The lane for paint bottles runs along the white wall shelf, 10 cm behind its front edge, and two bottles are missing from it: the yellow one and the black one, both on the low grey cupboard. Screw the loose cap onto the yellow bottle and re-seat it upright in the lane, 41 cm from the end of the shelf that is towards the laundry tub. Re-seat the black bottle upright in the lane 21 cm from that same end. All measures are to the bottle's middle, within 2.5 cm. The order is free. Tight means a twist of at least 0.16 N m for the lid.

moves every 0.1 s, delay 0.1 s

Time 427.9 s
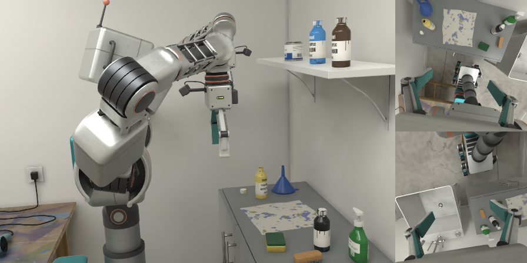C512 R511572540500600500492500600144e463519472 L525554661500600500508500400144e475518722

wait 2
R501501499501501500500
R501501498502502500500
R502503497503504500500e496504495
R503504496505505500500
R505505495507507500500e491507491
R506506494509509501500e490509488
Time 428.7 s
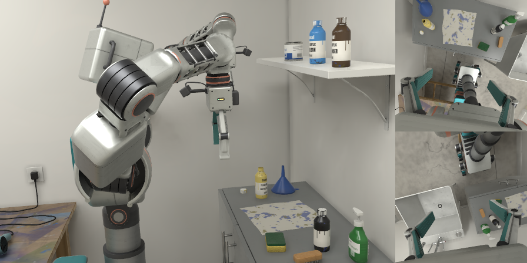C512 R511573539500600504496496600144e461522469 L525554661500600500508500400144e475518722

R507507492510511501500e488511487
R508508492512512501500e487515484
R509510492514513501500e486519482
R510511493516515501500e486522481
R512512493517516502500e485524480
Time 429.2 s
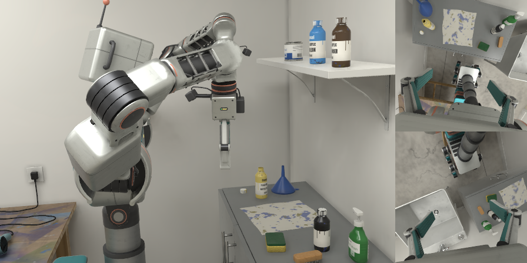C512 R515576536500598521513479597144e456528462 L525554661500600500508500400144e475518722

R513512494519518503500e485527479
R515513496521519504500e486530479
R517513498524520504500e486535478
R520514500526520504500e487539478
R523513502528521505500e489543479
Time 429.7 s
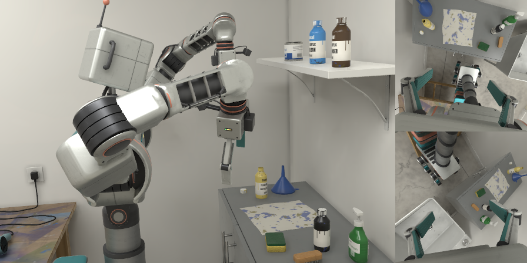C512 R520581535502589545536457583144e452538455 L525554661500600500508500400144e475518722

R527512504529521505500e492546480
R533510506531522505500e495549482
R539507508533523504500e498553484
R546505509535523504500e502556486
R551504509536524504500e506559489
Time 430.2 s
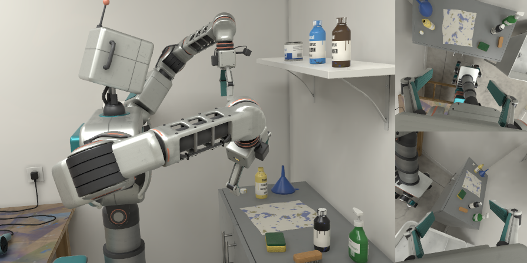C512 R533586537517560578563432538144e449561446 L525554661500600500508500400144e475518722

R555504509536524505500
R558505509535524506500
R559507509533523507500e520554500
R559510510532523509500e524552504
R558515513531522511500e526550507
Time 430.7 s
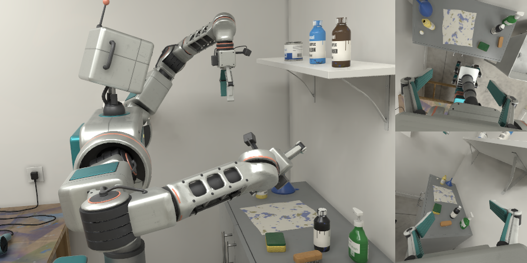C512 R556588542541520589574435481144e456585445 L525554661500600500508500400144e475518723

R555521516530521513500e531544511
R552527521528520515500e533543514
R549533525525519516500e536539517
R544538530522518517500
R539543535518516518500
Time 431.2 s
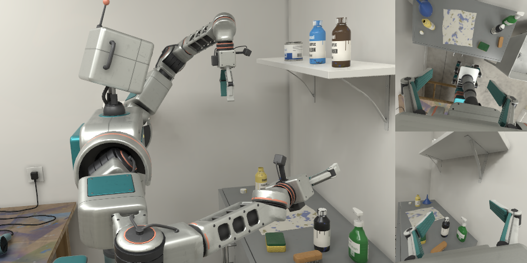C512 R578598551563497578573469439144e470603451 L525554661500600500508500400144e475518722

R532546540515515519500
R526548543512513519500
R519550545509512519500e541516528
R513550546506511518500e541511529
R507549546503510517500e541506530
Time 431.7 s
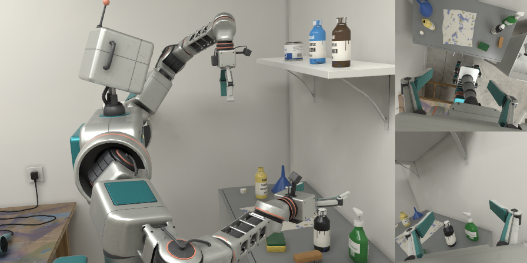C512 R589618568577503564564501423144e486613463 L525554661500600500508500400144e475518722

R502548544501509516500e539504530
R498546541498508514500e537502530
R495543538496508512500e535499530
R492539534494507510500e532497529
R491535530494506509500e530495528
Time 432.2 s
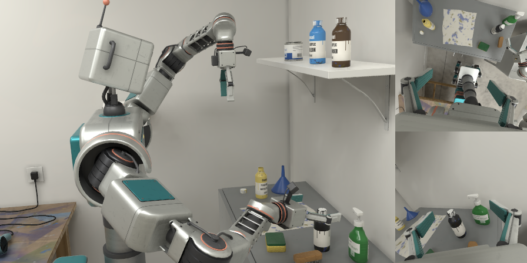C512 R589637586582520553552512415144e501615476 L525554661500600500508500400144e475518722

R490532525493505508500e527494526
R490528521493505506500e524493524
R490524517492504505500e521492522
R490520513492504503500e518493520
R491517510493503503500e516493518
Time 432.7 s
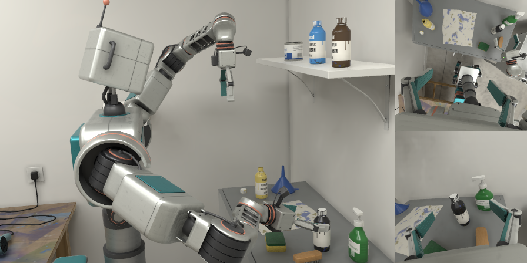C512 R584649596583532545545508411144e510613486 L525554661500600500508500400144e475518722

R492515508494503502500e513494515
R495511506495502501500e511494513
R496508504495502501500e508496510
R497505503e506496507
hold
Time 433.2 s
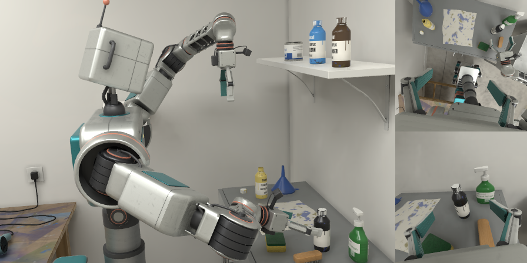C512 R582654598584536539542502409144e514611491 L525554661500600500508500400144e475518722

R499502501499500500500
hold
hold
hold
R504503502500500500488
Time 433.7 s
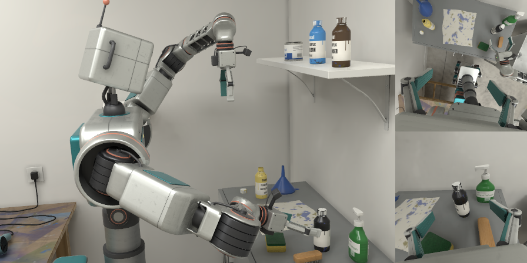C512 R581655599584538538541500409144e514610492 L525554661500600500508500400144e475518722

R510506504500500500460
R521512509500500500460
R530517514500500500460
R536520516500500500476
R537520516500500500476
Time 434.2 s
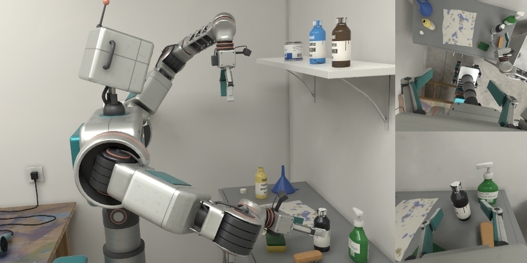C512 R590660603585537538541500409088e517612499 L525554661500600500508500400144e475518722

R531515513
R523511509
R512506505
hold
hold
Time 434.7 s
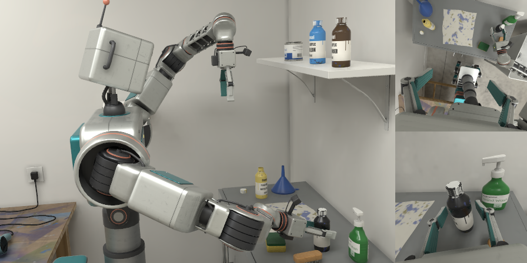C512 R599665607585537538541500409080e519613506 L525554661500600500508500400144e475518722

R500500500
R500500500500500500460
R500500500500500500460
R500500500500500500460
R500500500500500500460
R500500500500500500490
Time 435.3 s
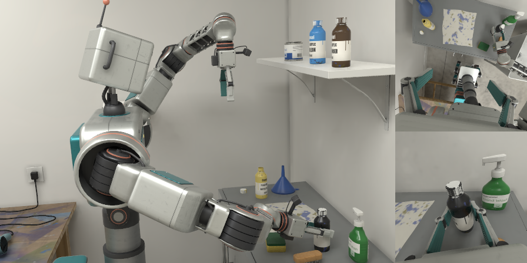C512 R599665607585537538541500409051e519613506 L525554661500600500508500400144e475518722

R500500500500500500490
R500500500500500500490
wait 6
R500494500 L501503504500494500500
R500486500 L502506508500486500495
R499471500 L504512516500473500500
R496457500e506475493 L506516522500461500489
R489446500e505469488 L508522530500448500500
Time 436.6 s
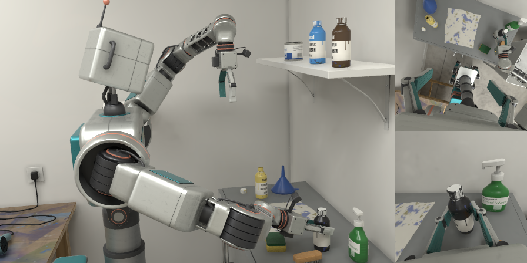C512 R598659607585537538541500409053e520609504 L526556664500600500527500404136e475520726

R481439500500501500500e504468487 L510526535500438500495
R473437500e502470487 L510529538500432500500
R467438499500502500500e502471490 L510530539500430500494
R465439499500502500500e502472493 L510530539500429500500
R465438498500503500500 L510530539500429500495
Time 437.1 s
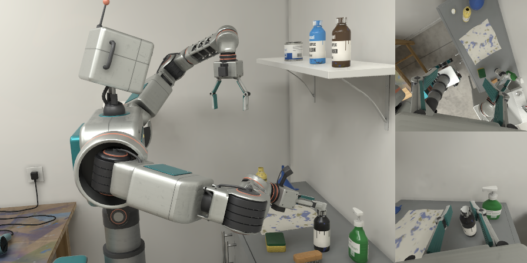C512 R589634606585537537540500408051e521597499 L529567679500600500592500461122e473531738

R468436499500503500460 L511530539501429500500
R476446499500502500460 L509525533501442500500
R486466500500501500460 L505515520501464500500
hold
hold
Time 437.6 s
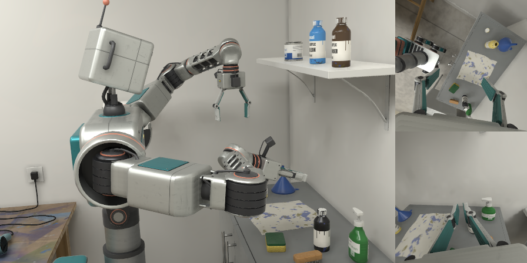C512 R578613606586537535538500407000e522588498 L532577693500600500591500541117e472538745

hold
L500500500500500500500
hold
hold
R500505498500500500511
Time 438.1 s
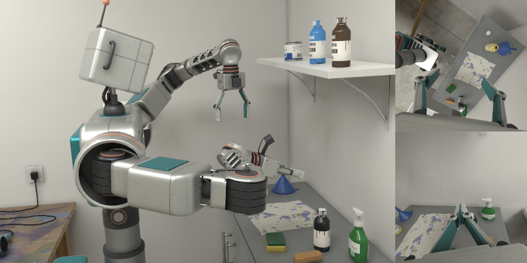C512 R578613606586537535538500407000e522588498 L532577692500600500591500542117e472538745

R499511495500500500540
R498523490500499500540
R497535486500499500540
R498549484500499500540
R499558484500498500540
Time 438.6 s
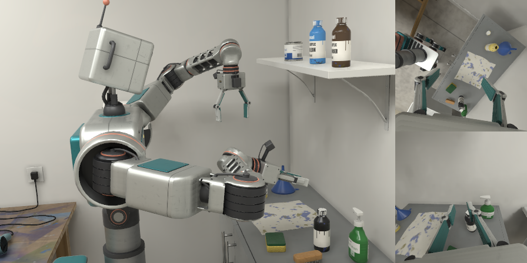C512 R578621602586537535538500408045e520594494 L532577692500600500591500542117e472538745

R502564487500498500538
R505565490500498500517
R507560494e492527499
R507553498500499500500
R506539501
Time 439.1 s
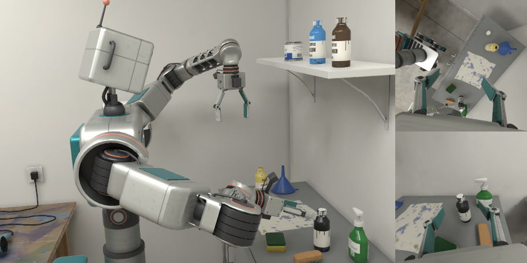C512 R580646598585537537540500408096e515606491 L532577692500600500591500542117e472538745

R504527502500499500500
R502514501
R501507500
hold
hold
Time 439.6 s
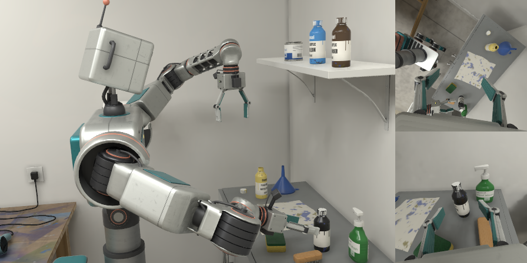C512 R581655598585537538541500409096e515609492 L532577692500600500591500542117e472538745

hold
R505502502
R510505505
R521511510
R529517514500500500489
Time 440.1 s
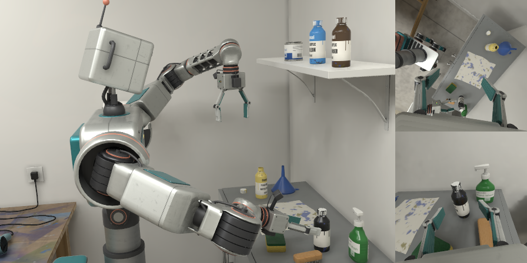C512 R584657600585537538541500409096e516610494 L532577692500600500591500542117e472538745

R536520516
R537519516500500500484
R531514513
R523510509
R512505505
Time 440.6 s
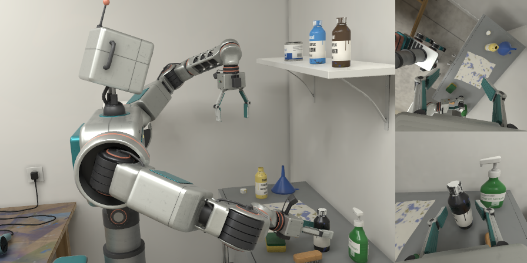C512 R597664606585537538541500409080e519612504 L532577692500600500591500542117e472538745

hold
hold
R500500500
R500500500500500500460
R501500500500500500460
R501500500500500500460
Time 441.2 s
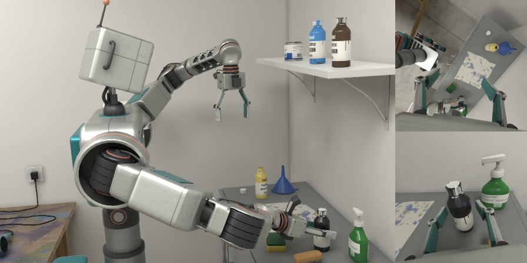C512 R599664607585537538541500409074e520612506 L532577692500600500591500542117e472538745

R500500500500500500460
R500500500500500500490
R500500500500500500490
R500500500500500500490
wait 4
R500494500 L501503503500494500500
R499487500 L502506508500486500495
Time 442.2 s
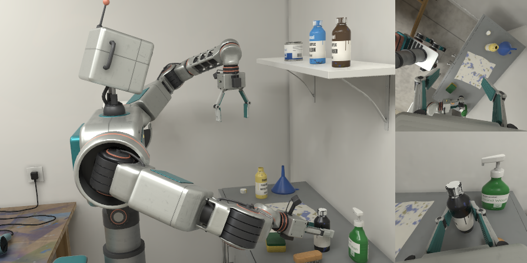C512 R599665607585537538541500409051e520612506 L532577693500600500590500543117e472539745

R498471500e504482494 L504512516500472500500
R496458500e506473492 L506517524500459500489
R489445500 L508523531500445500500
R482438500 L509527536500436500495
R473435500500501500500 L510530539500430500500
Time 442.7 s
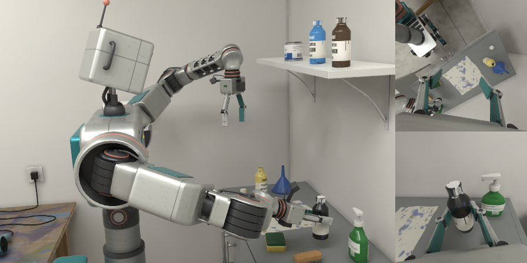C512 R596648607585537538541500409051e522602502 L535585702500600500550500587101e470546750

R468435499500502500500 L510530540500428499495
R464437499500502500500 L510531540500427499500
R465436499500502500500 L511530540501427500494
R468435499500502500500 L511531540501427500500
R472433500500503500500 L511530540501427500495
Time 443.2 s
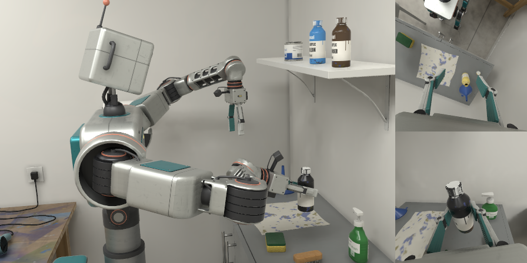C512 R583624606585538536539500408051e522593498 L538596717500600500460500592090e467555755

R477432500 L510531540500427500500
R480430500500503499500e503457506 L510531541500428499495
R485428500e501454506 L510531540500428500500
R489427500500502499500e499452507 L511530540501428500494
R492427500500502500500e497453508 L510530540501427500500
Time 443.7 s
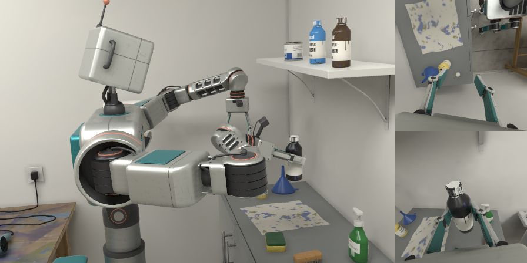C512 R574593605587537533535500406051e523573499 L542610736500600499400500501073e465567760

R495428501500502500500e495453507 L511531541501427500495
R497427501500502500500 L510532541501427499500
R498427500500502500500 L510535540500428499495
R498427500500502499500 L510543538501431499500
R498427500501502499500 L509553535500436500500
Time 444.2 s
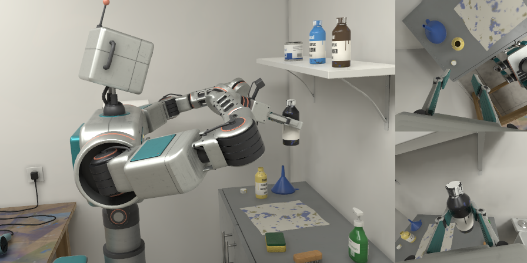C512 R573566605587538530533500406051e521558502 L546622751500600500441500420063e464574761

R499427500500502499500 L507562527500450500500
R499427500500502500500 L505567518500466500500
R499427500500502500500 L502565509501482499500
R499427500 L501559503
R499427500501502499500 L500545501
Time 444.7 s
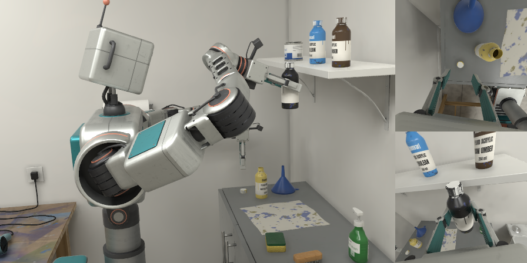C512 R572533605588538528530500405051e514538508 L548651760499600500496500400063e464588761

R500428500501502499500 L500531500
R504429501500503499500 L500517500
R510433503
R523447506500502499500
R533466508
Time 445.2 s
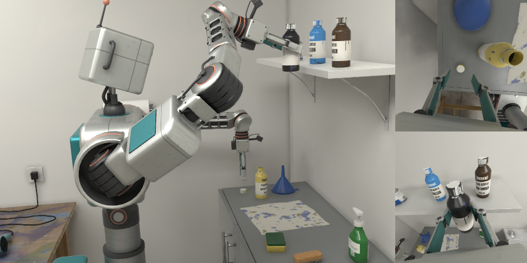C512 R575505606589539525527500404051e509525519 L548659760500600500496500400063e463592761

R534485507
R527496506
R515500503
hold
hold
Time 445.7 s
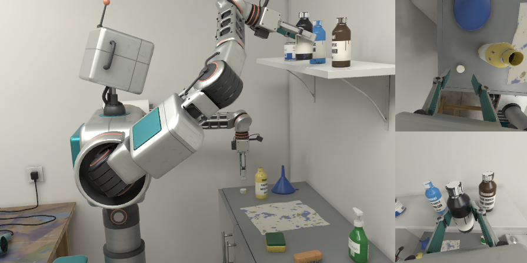C512 R585501609589538525527500404051e511526526 L548659760500600500496500400063e463592761

hold
R505500501
R511501502
R521502505
R532503508
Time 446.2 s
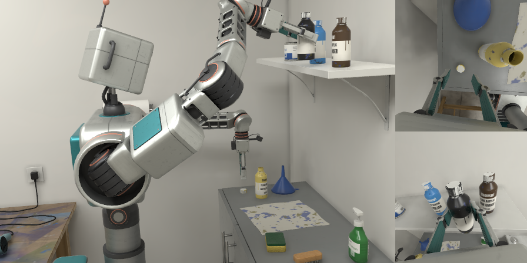C512 R588502609589538525527500404051e512527528 L548659760500600500496500400063e463592761

R543504511
R551505513
R550508512
R543510510
R528512506
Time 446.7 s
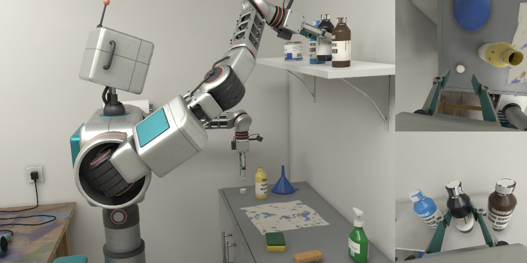C512 R607505615589539525527500404051e514531542 L548659761500600500496500400063e463592761

R514512503
hold
R501505500500500499513
hold
hold
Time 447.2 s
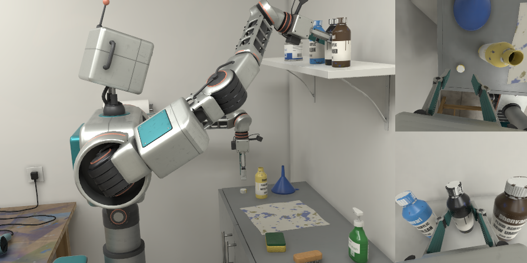C512 R610508616590537525527500404064e516533542 L548659760500600500496500400063e463592761

hold
hold
hold
R493499499 L500505500500500500497
R484499497 L500510500500500500494
R468498492 L499521501
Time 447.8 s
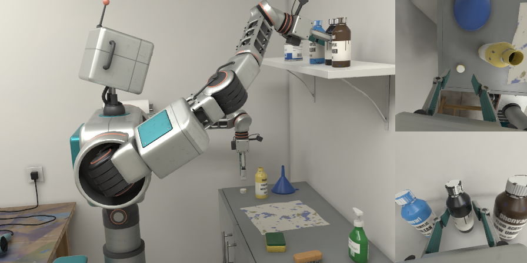C512 R610508616589537525527500404064e516533541 L548659761500600500496500400061e463592761

R453497488500500500510e495493464 L499529501
R441496485e490489459 L499537501
R434497485500500501521 L499538500
R433497485 L499532500
R438498486500500502505 L500522500
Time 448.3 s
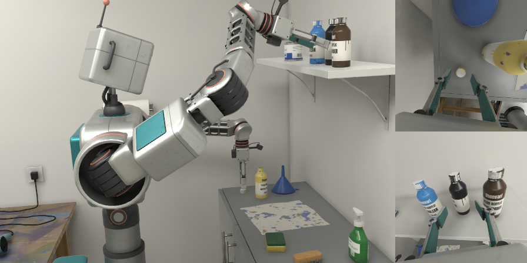C512 R592507611590536525527500404085e514531528 L548671761500600500496500400057e464597760

R451498488 L500512500
R465499491
R481499495
hold
hold
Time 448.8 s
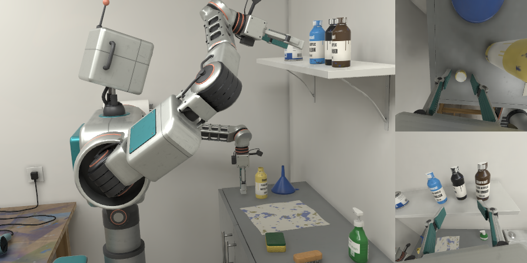C512 R572506605589537525527500404090e509526517 L547677761500600500496500400057e464599760

L500500500500500500460
R500500500 L500500500500500500460
L500500500500500500460
L500500500500500500460
L500500500500500500470
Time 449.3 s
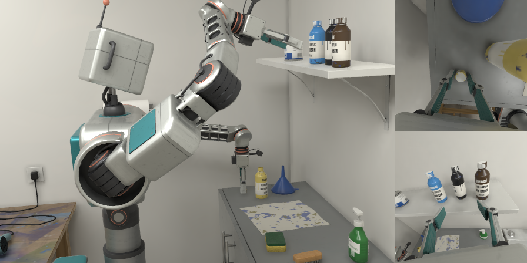C512 R572506605589538525527500404090e509526518 L547677761500600500496500400029e464599760

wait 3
L500494500
L500486500
L500471500
L500458500
L500445500
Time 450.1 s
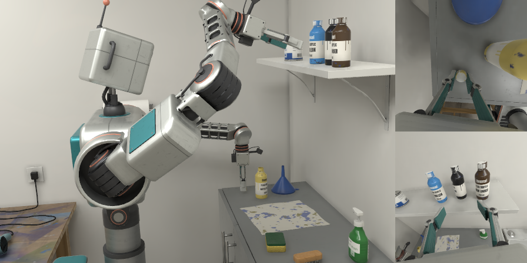C512 R572506605589538525527500404090e509526518 L547671761500600500496500400029e463596760

L500436500
L501430500
L501429499
L507432491
L515438482
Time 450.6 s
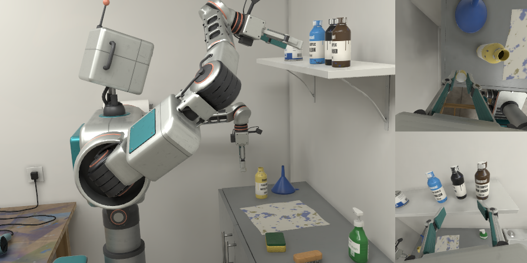C512 R572506605589538525527500404090e509526518 L548644761501600500496500400029e464586761

L527453468
L537469458500500501500
L540484454
L537494457
L526503469
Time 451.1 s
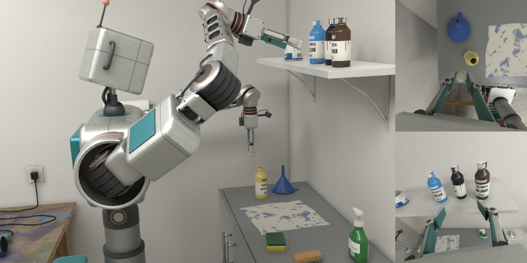C512 R572506605589538525527500404090e509526518 L560628747499600500496500400029e480579752

L516509482
L507509492
hold
L501502499
hold
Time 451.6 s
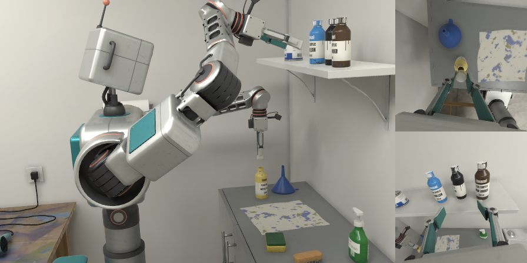C512 R572506605589538525527500404090e509526518 L566630741500600500495500400029e484581749

hold
hold
L500506501
L499512502
L499520502500501500500
L499525502500503500500
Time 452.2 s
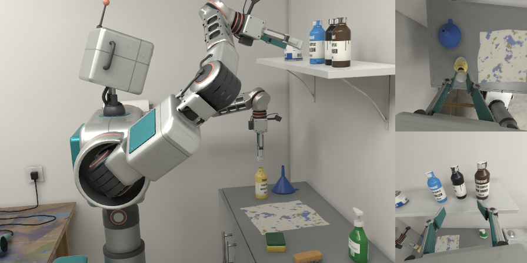C512 R572506605589538525527500404090e509526518 L566634741500600500495500400029e484582749

L500523501500507500500
L500519500500511500500
L500512500500515499500
L499509500500518500500
L500507500500518500500
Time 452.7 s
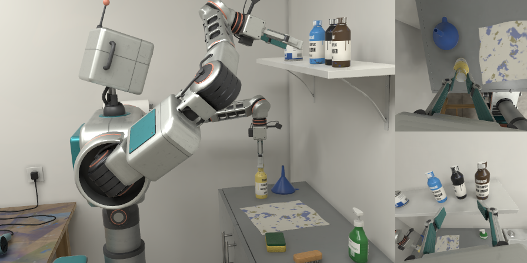C512 R572506605589538525527500404090e509526518 L566641741500600500482500402029e483586750

L500507500500517500500
L501505500500511500500
L500503500
hold
hold
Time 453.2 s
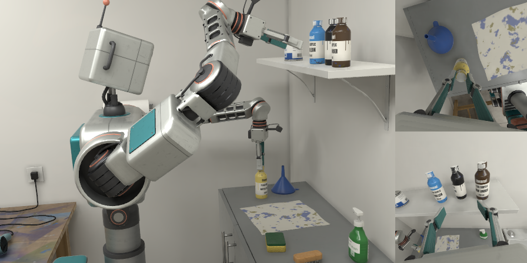C512 R572506605589538525527500404090e509526518 L566643741500600500465500406029e483586750

L500502500
L500504500500501500500
L500504500500508500500
L500503500500518500500
L500503500500535500500
L500503500500550500500
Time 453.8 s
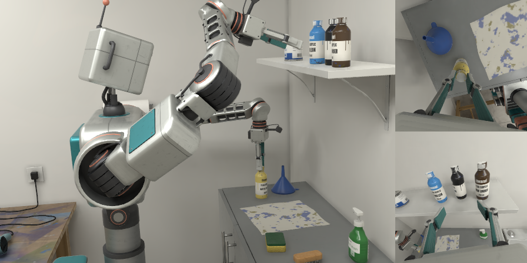C512 R572506605589538525527500404090e509526518 L566643741500600500454500411029e483586750

L500503500500562500500
L500503500500568501500
L500503500500571501500
L500503500501572500500
L500503500500573500500
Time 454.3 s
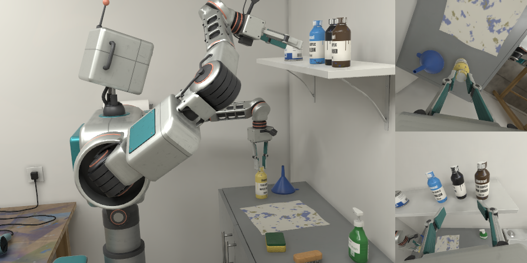C512 R572506605589538525527500404090e509526518 L566644741500600500402500479029e482582750

L499503500500572500500
L500503501500571500500
L500503501501566500500
L500503501501554500500
L500503501501539500500
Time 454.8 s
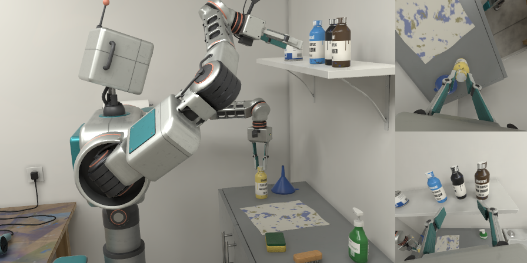C512 R572506605589538525527500404090e509526518 L566644741500600500429500571029e482579750

L500503501500523500500
hold
hold
hold
hold
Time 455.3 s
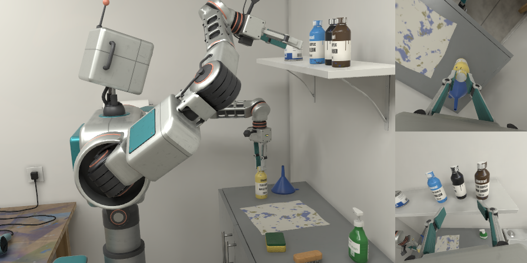C512 R572506605589538525527500404090e509526518 L566644741500600499451501587029e482579750

R500506502500499499500 L500497501
R500513505 L499491499
R499526508500497498500 L497479493501497500500
R498538511501496498500 L495470482501494500500
R497552515501494497500 L490472464500489500500
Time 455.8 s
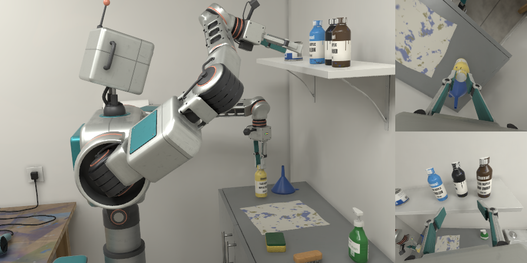C512 R572513608589536527529500404090e511530515 L566639739500600500449500586029e482576750

R498561518501493496500 L486480449500484500500
R498566521501492496500 L483491438499480500500
R498567522501491496500 L482495435499479500500
R497567522502491496500 L481498434499478501500
R497568522502492496500 L481498433499478501500
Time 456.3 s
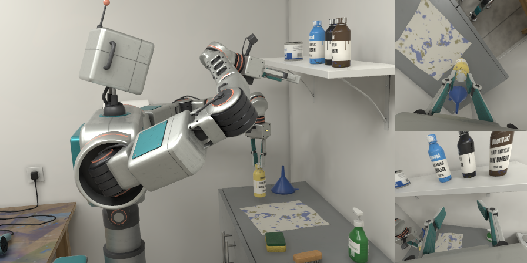C512 R571536615588530536538500408090e517542512 L561634718501600500430500572029e482575750

R497567523502492496500 L481499433499478501500
R498567524502492496500 L482500436499479500500
R498566525502492496500 L483507444500482500500
R498567525502492496500 L487514455500485500500
R498566526502492496500 L492518471
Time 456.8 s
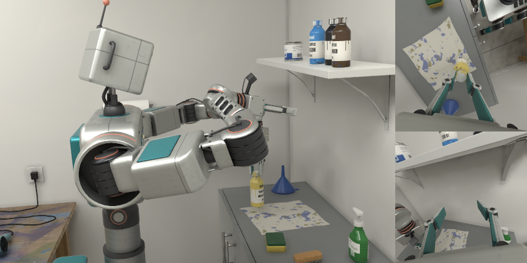C512 R569567626585523548549500413090e525565512 L554636690500600501412500547029e490579744

R497566527502491496500 L496518485499495500500
R495565527502491496500 L498511495
R492565527503491496500 L499505499
R489565526503492496500
R486565526503492496500
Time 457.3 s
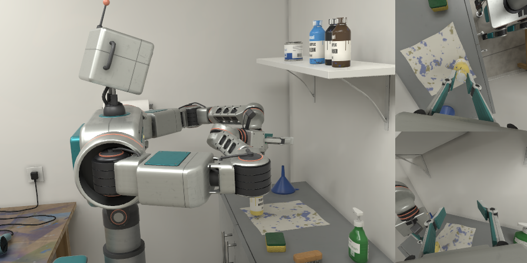C512 R567594637579517559559500420090e528587515 L553641686500600500410500543029e491583743

R483563527503491496500
R479562528503491496503
R476560527503491496503
R472560527503492496500e491545515
R468557527503492496500e490542516
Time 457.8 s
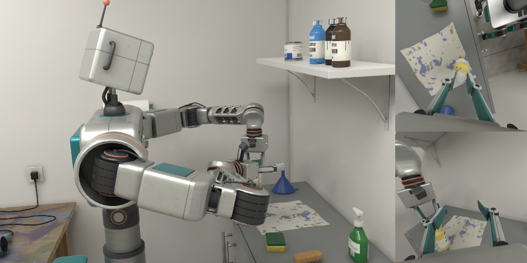C512 R558620648572510568569500427093e525607520 L553641686500600500410500543029e491583743

R466556527503492496500e488541517
R463555527503491497500e487539518
R463555527504491497500e485539519
R466555529504492497503
R472555530503493497500
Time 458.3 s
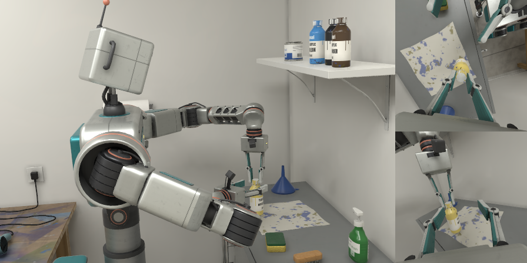C512 R543643659564503577577500436093e519624528 L553641686500600500410500543029e491582743

R485551530502494498500
R497545528
R505533522
R507522515500499500500
R505512508
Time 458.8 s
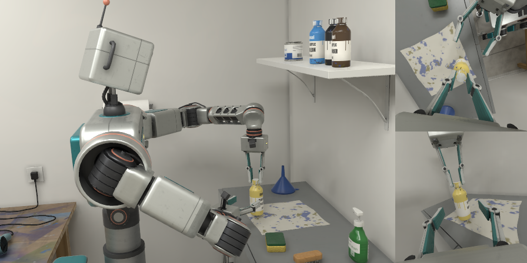C512 R540660669560500580580500440096e514634538 L553641686500600500410500543029e491582743

R503505503
hold
hold
hold
R504500504
R508501510500500500497e502496512
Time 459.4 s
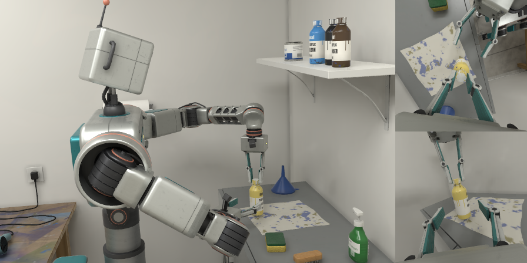C512 R541662670560500580580500440096e514634539 L553641686500600500410500543029e491582743

R517502520e503494522
R523503529500500500489e502493531
R528503533e500493536
R528502534500500500495e499493537
R523501528
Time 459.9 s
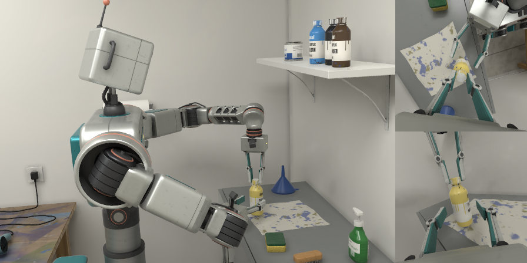C512 R548662680560500580580500440081e514632548 L553641686500600500410500543029e491582743

R517500520
R509500511
hold
hold
hold
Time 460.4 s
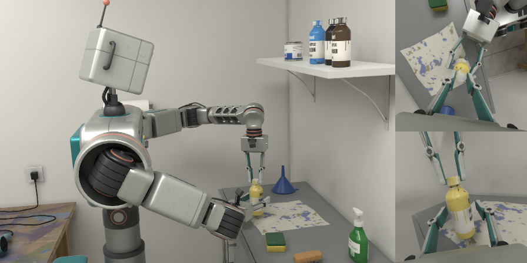C512 R554663687560500580580500440080e513630557 L553641686500600500410500543029e491583743

hold
R500500500500500500460
R500500500500500500460
R500500500500500500460
R500500500500500500460
R500500500500500500460
R501500500500500500490 L499500500500500501500
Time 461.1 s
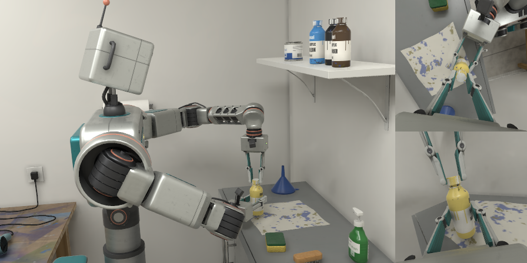C512 R554663687560500580580500440050e513630557 L553641686501600500410501543029e491583743

R501500500500500500490
R501500500500500500490
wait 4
L499499500500507501500
L499499500500516501500
L500499500500532501500
L500499500501546501500
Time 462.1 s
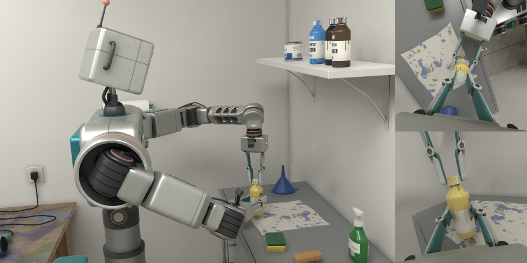C512 R554663687560500580580500440050e513630557 L553641686500600500417501556029e491582743

L500499500501558501500
L499499500501564500500
L499500500500567501500
L499500500500568501500
L499500500500568501500
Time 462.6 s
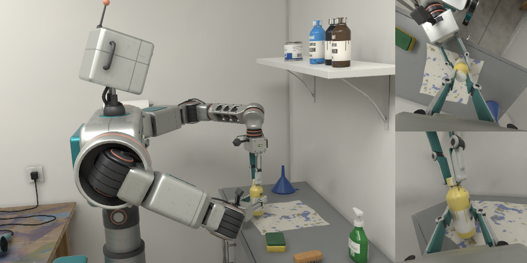C512 R554663687560500580580500440050e513630557 L553641686500600500481500598029e490578743

L499499500501568500500
L499499500501568500500
L499499500500568500500
L499500500500569501500
L499500500500569501500
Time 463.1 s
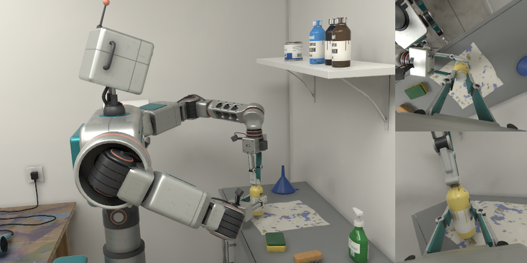C512 R554663687560500580580500440050e513630557 L553641686500600500577500564029e490572743

L499499500501569501500
L499499500500568500500
L499499500500565501500
L499500501500561501500
L500500500500550501500
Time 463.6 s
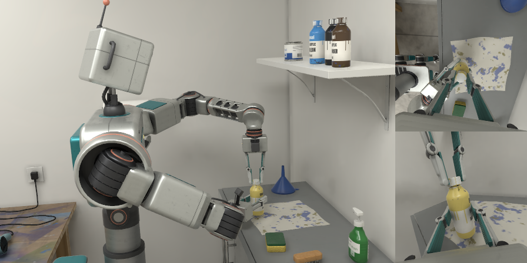C512 R554663687561499579579500439050e512631557 L553641687500600500597500476030e490568742

L499499499500538500500
L498499498500523500500
hold
hold
L499500500500502501500
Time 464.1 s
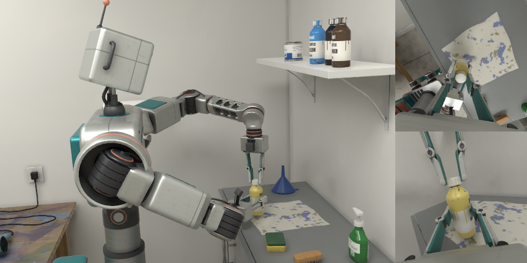C512 R554663687561499579579500439050e512631557 L553641686501600500584499446030e490567742

R500499500
hold
L499499500
L499500500500502501524
hold
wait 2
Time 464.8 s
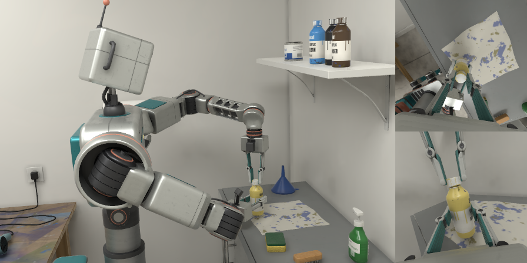C512 R554663687561500579579500439050e512631557 L553641686500600500584500446031e490567742

hold
hold
L500497500
L500492500
L500481502
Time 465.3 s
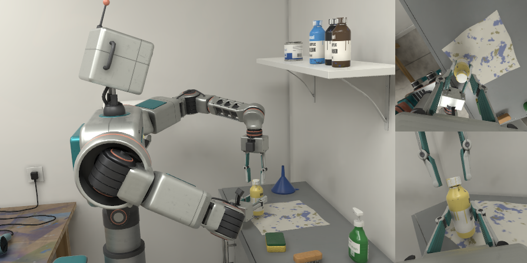C512 R554663687560500580580500440050e513630557 L553640686500600500583500445054e490566742

L499470507
R500496500 L496466521
R500491500 L493470540
R500479500 L490479556
R500466499 L488486565
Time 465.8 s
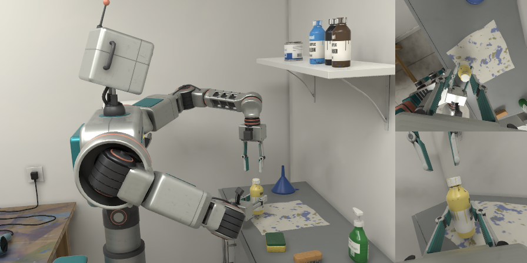C512 R554661687560500580580500440050e513630557 L551630694500600500583500445054e486561745

R502451495500501500500 L488490567
R505441489500502500500e520468483 L487491568
R508434483500503500500 L488492565
R511433479500504499500 L489492559
R512433476500504499500 L492494547501500500500
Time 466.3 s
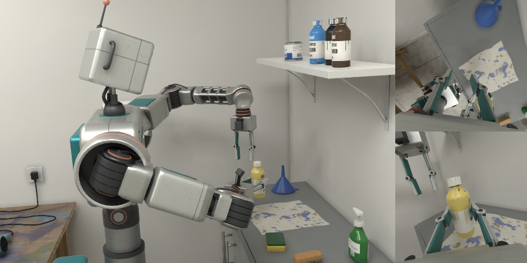C512 R556637682562501578578500438050e522617549 L545625724500600499583499445054e467562757

R513434473501505499500 L494495534
R512434472501505500500e514463476 L496497520
R511434472501505500500 L498498510
R510434473500505500500
R509434473500505499500
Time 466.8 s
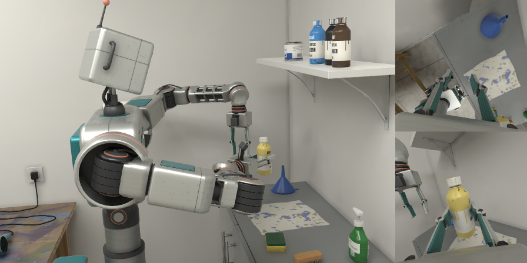C512 R561610671567501574574500433050e528602539 L543624733500600500583500445054e463562760

R508433473500505499500 L500500500
R507433472501505499500
R507433472501505500500e503457480
R506434472501505500500
R506433473500505500500
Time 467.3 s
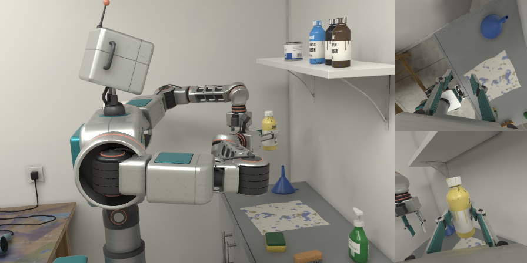C512 R565586661572500569569500428050e530589533 L543624733500600500583500445054e463562760

R505433473500505500500
R505432474500505500500
R504432476500504500500
R504431478500505500500
R503430481500505499500
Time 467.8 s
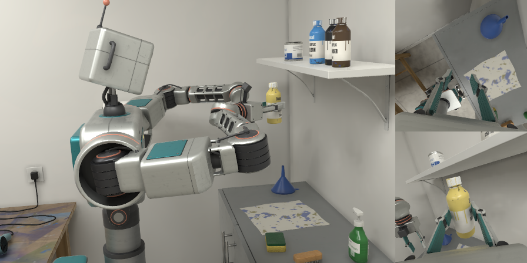C512 R568555649577501564564500423050e528566524 L543624733500600500583500445054e463562760

R502430484500505499500
R502429488501505499500
R502429491501505500500
R501428495501505500500
R501428499500505500500
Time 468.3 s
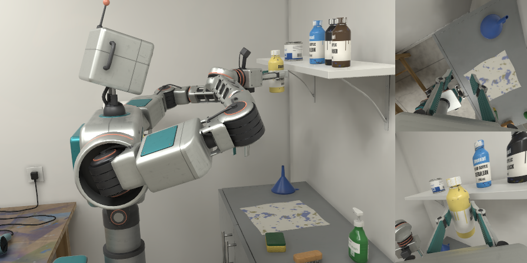C512 R569526644581500558558500419050e523548525 L543624733500600500583500445054e463562760

R504428502500505499500
R511438508500504499500
R522454515500503499500
R527474519
R525489518501501499500
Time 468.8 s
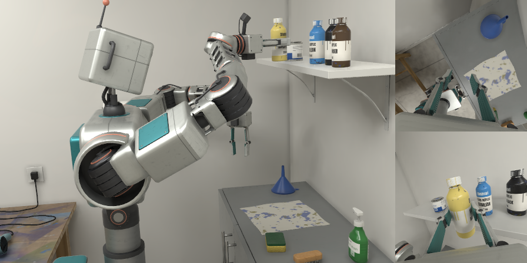C512 R574503648584501554554500416050e517535536 L543624733500600500583500445054e463562760

R517498512
hold
hold
hold
hold
R505501503
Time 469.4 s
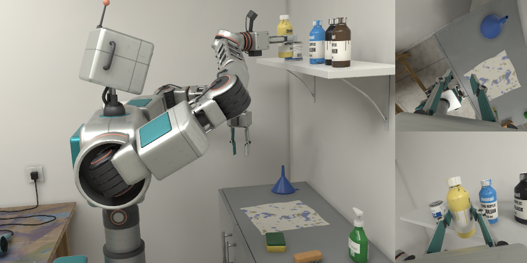C512 R579502652585499553553500415050e517536539 L543624733500600500583500445054e463562760

R511501506
R522502513500499500500
R532503519
R544505525500498500500
R550506529500498500500
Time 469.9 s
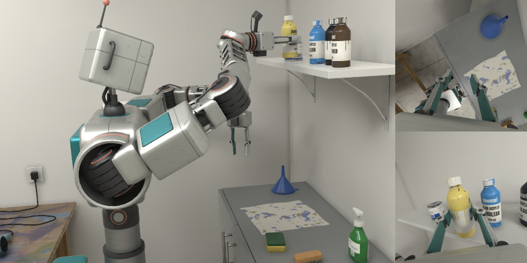C512 R586503656584500554554500416050e518538547 L543624733500600500583500445054e463562760

R550508528500498500500
R543510525
R528512516500499499500
R515513509
R505509503
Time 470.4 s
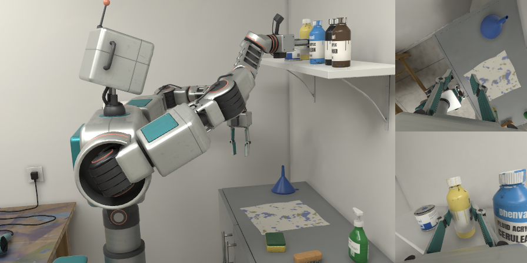C512 R603507667583500556556500417050e516542561 L543624733500600500583500445054e463562759

R502506500500500500514
hold
hold
hold
hold
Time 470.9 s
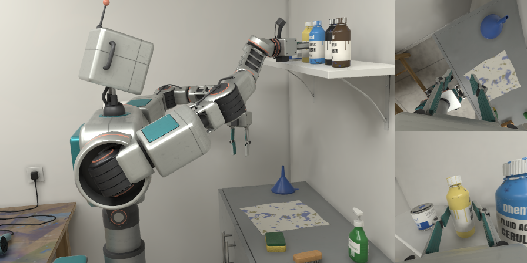C512 R604509668583500556556500417064e517543561 L543624733500600500583500445054e463562760

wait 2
R494499497
R487499492
R474498484
R462498476500500500509e506493457
R452497470
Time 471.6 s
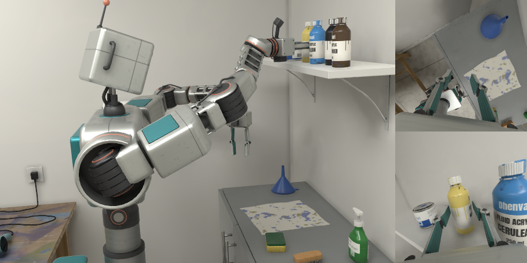C512 R599509664583500556556500417064e519542553 L543624733500600500583500445054e463562760

R445496466500500500521
R445497466
R449497468500500501508
R460498475
R472499483
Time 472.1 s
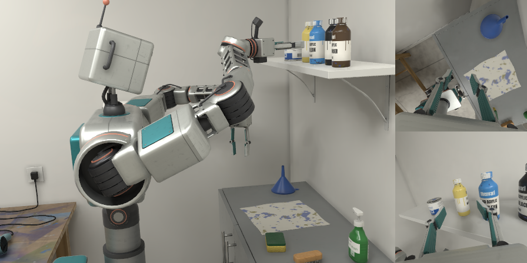C512 R580508651583499556556500417090e520540537 L543624733500600500583500445054e463562760

R484499492
hold
R499500499
hold
hold
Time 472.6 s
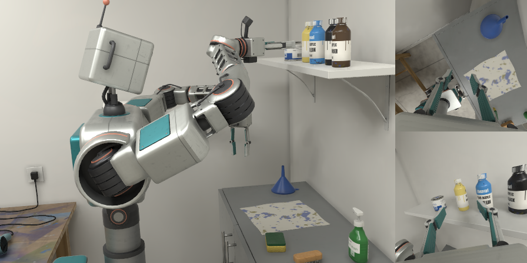C512 R573507647583500556556500417090e519538531 L543624733500600500583500445054e463562760

hold
hold
hold
hold
hold
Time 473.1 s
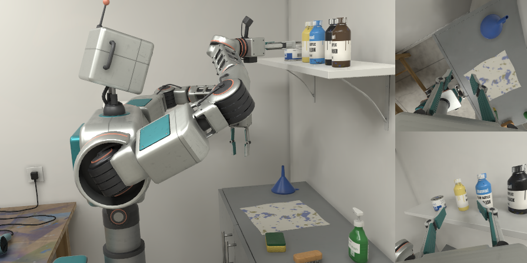C512 R573507647583500556556500417090e519538531 L543624733500600500583500445054e463562760

hold
hold
hold
hold
hold
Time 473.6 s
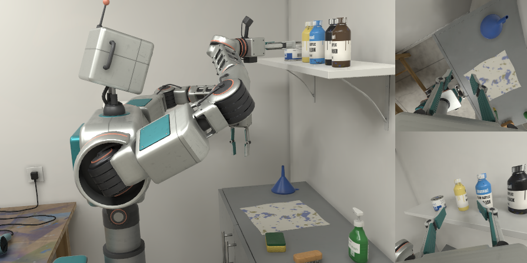C512 R573507647583500556556500417090e519538531 L543624733500600500583500445054e463562760

done
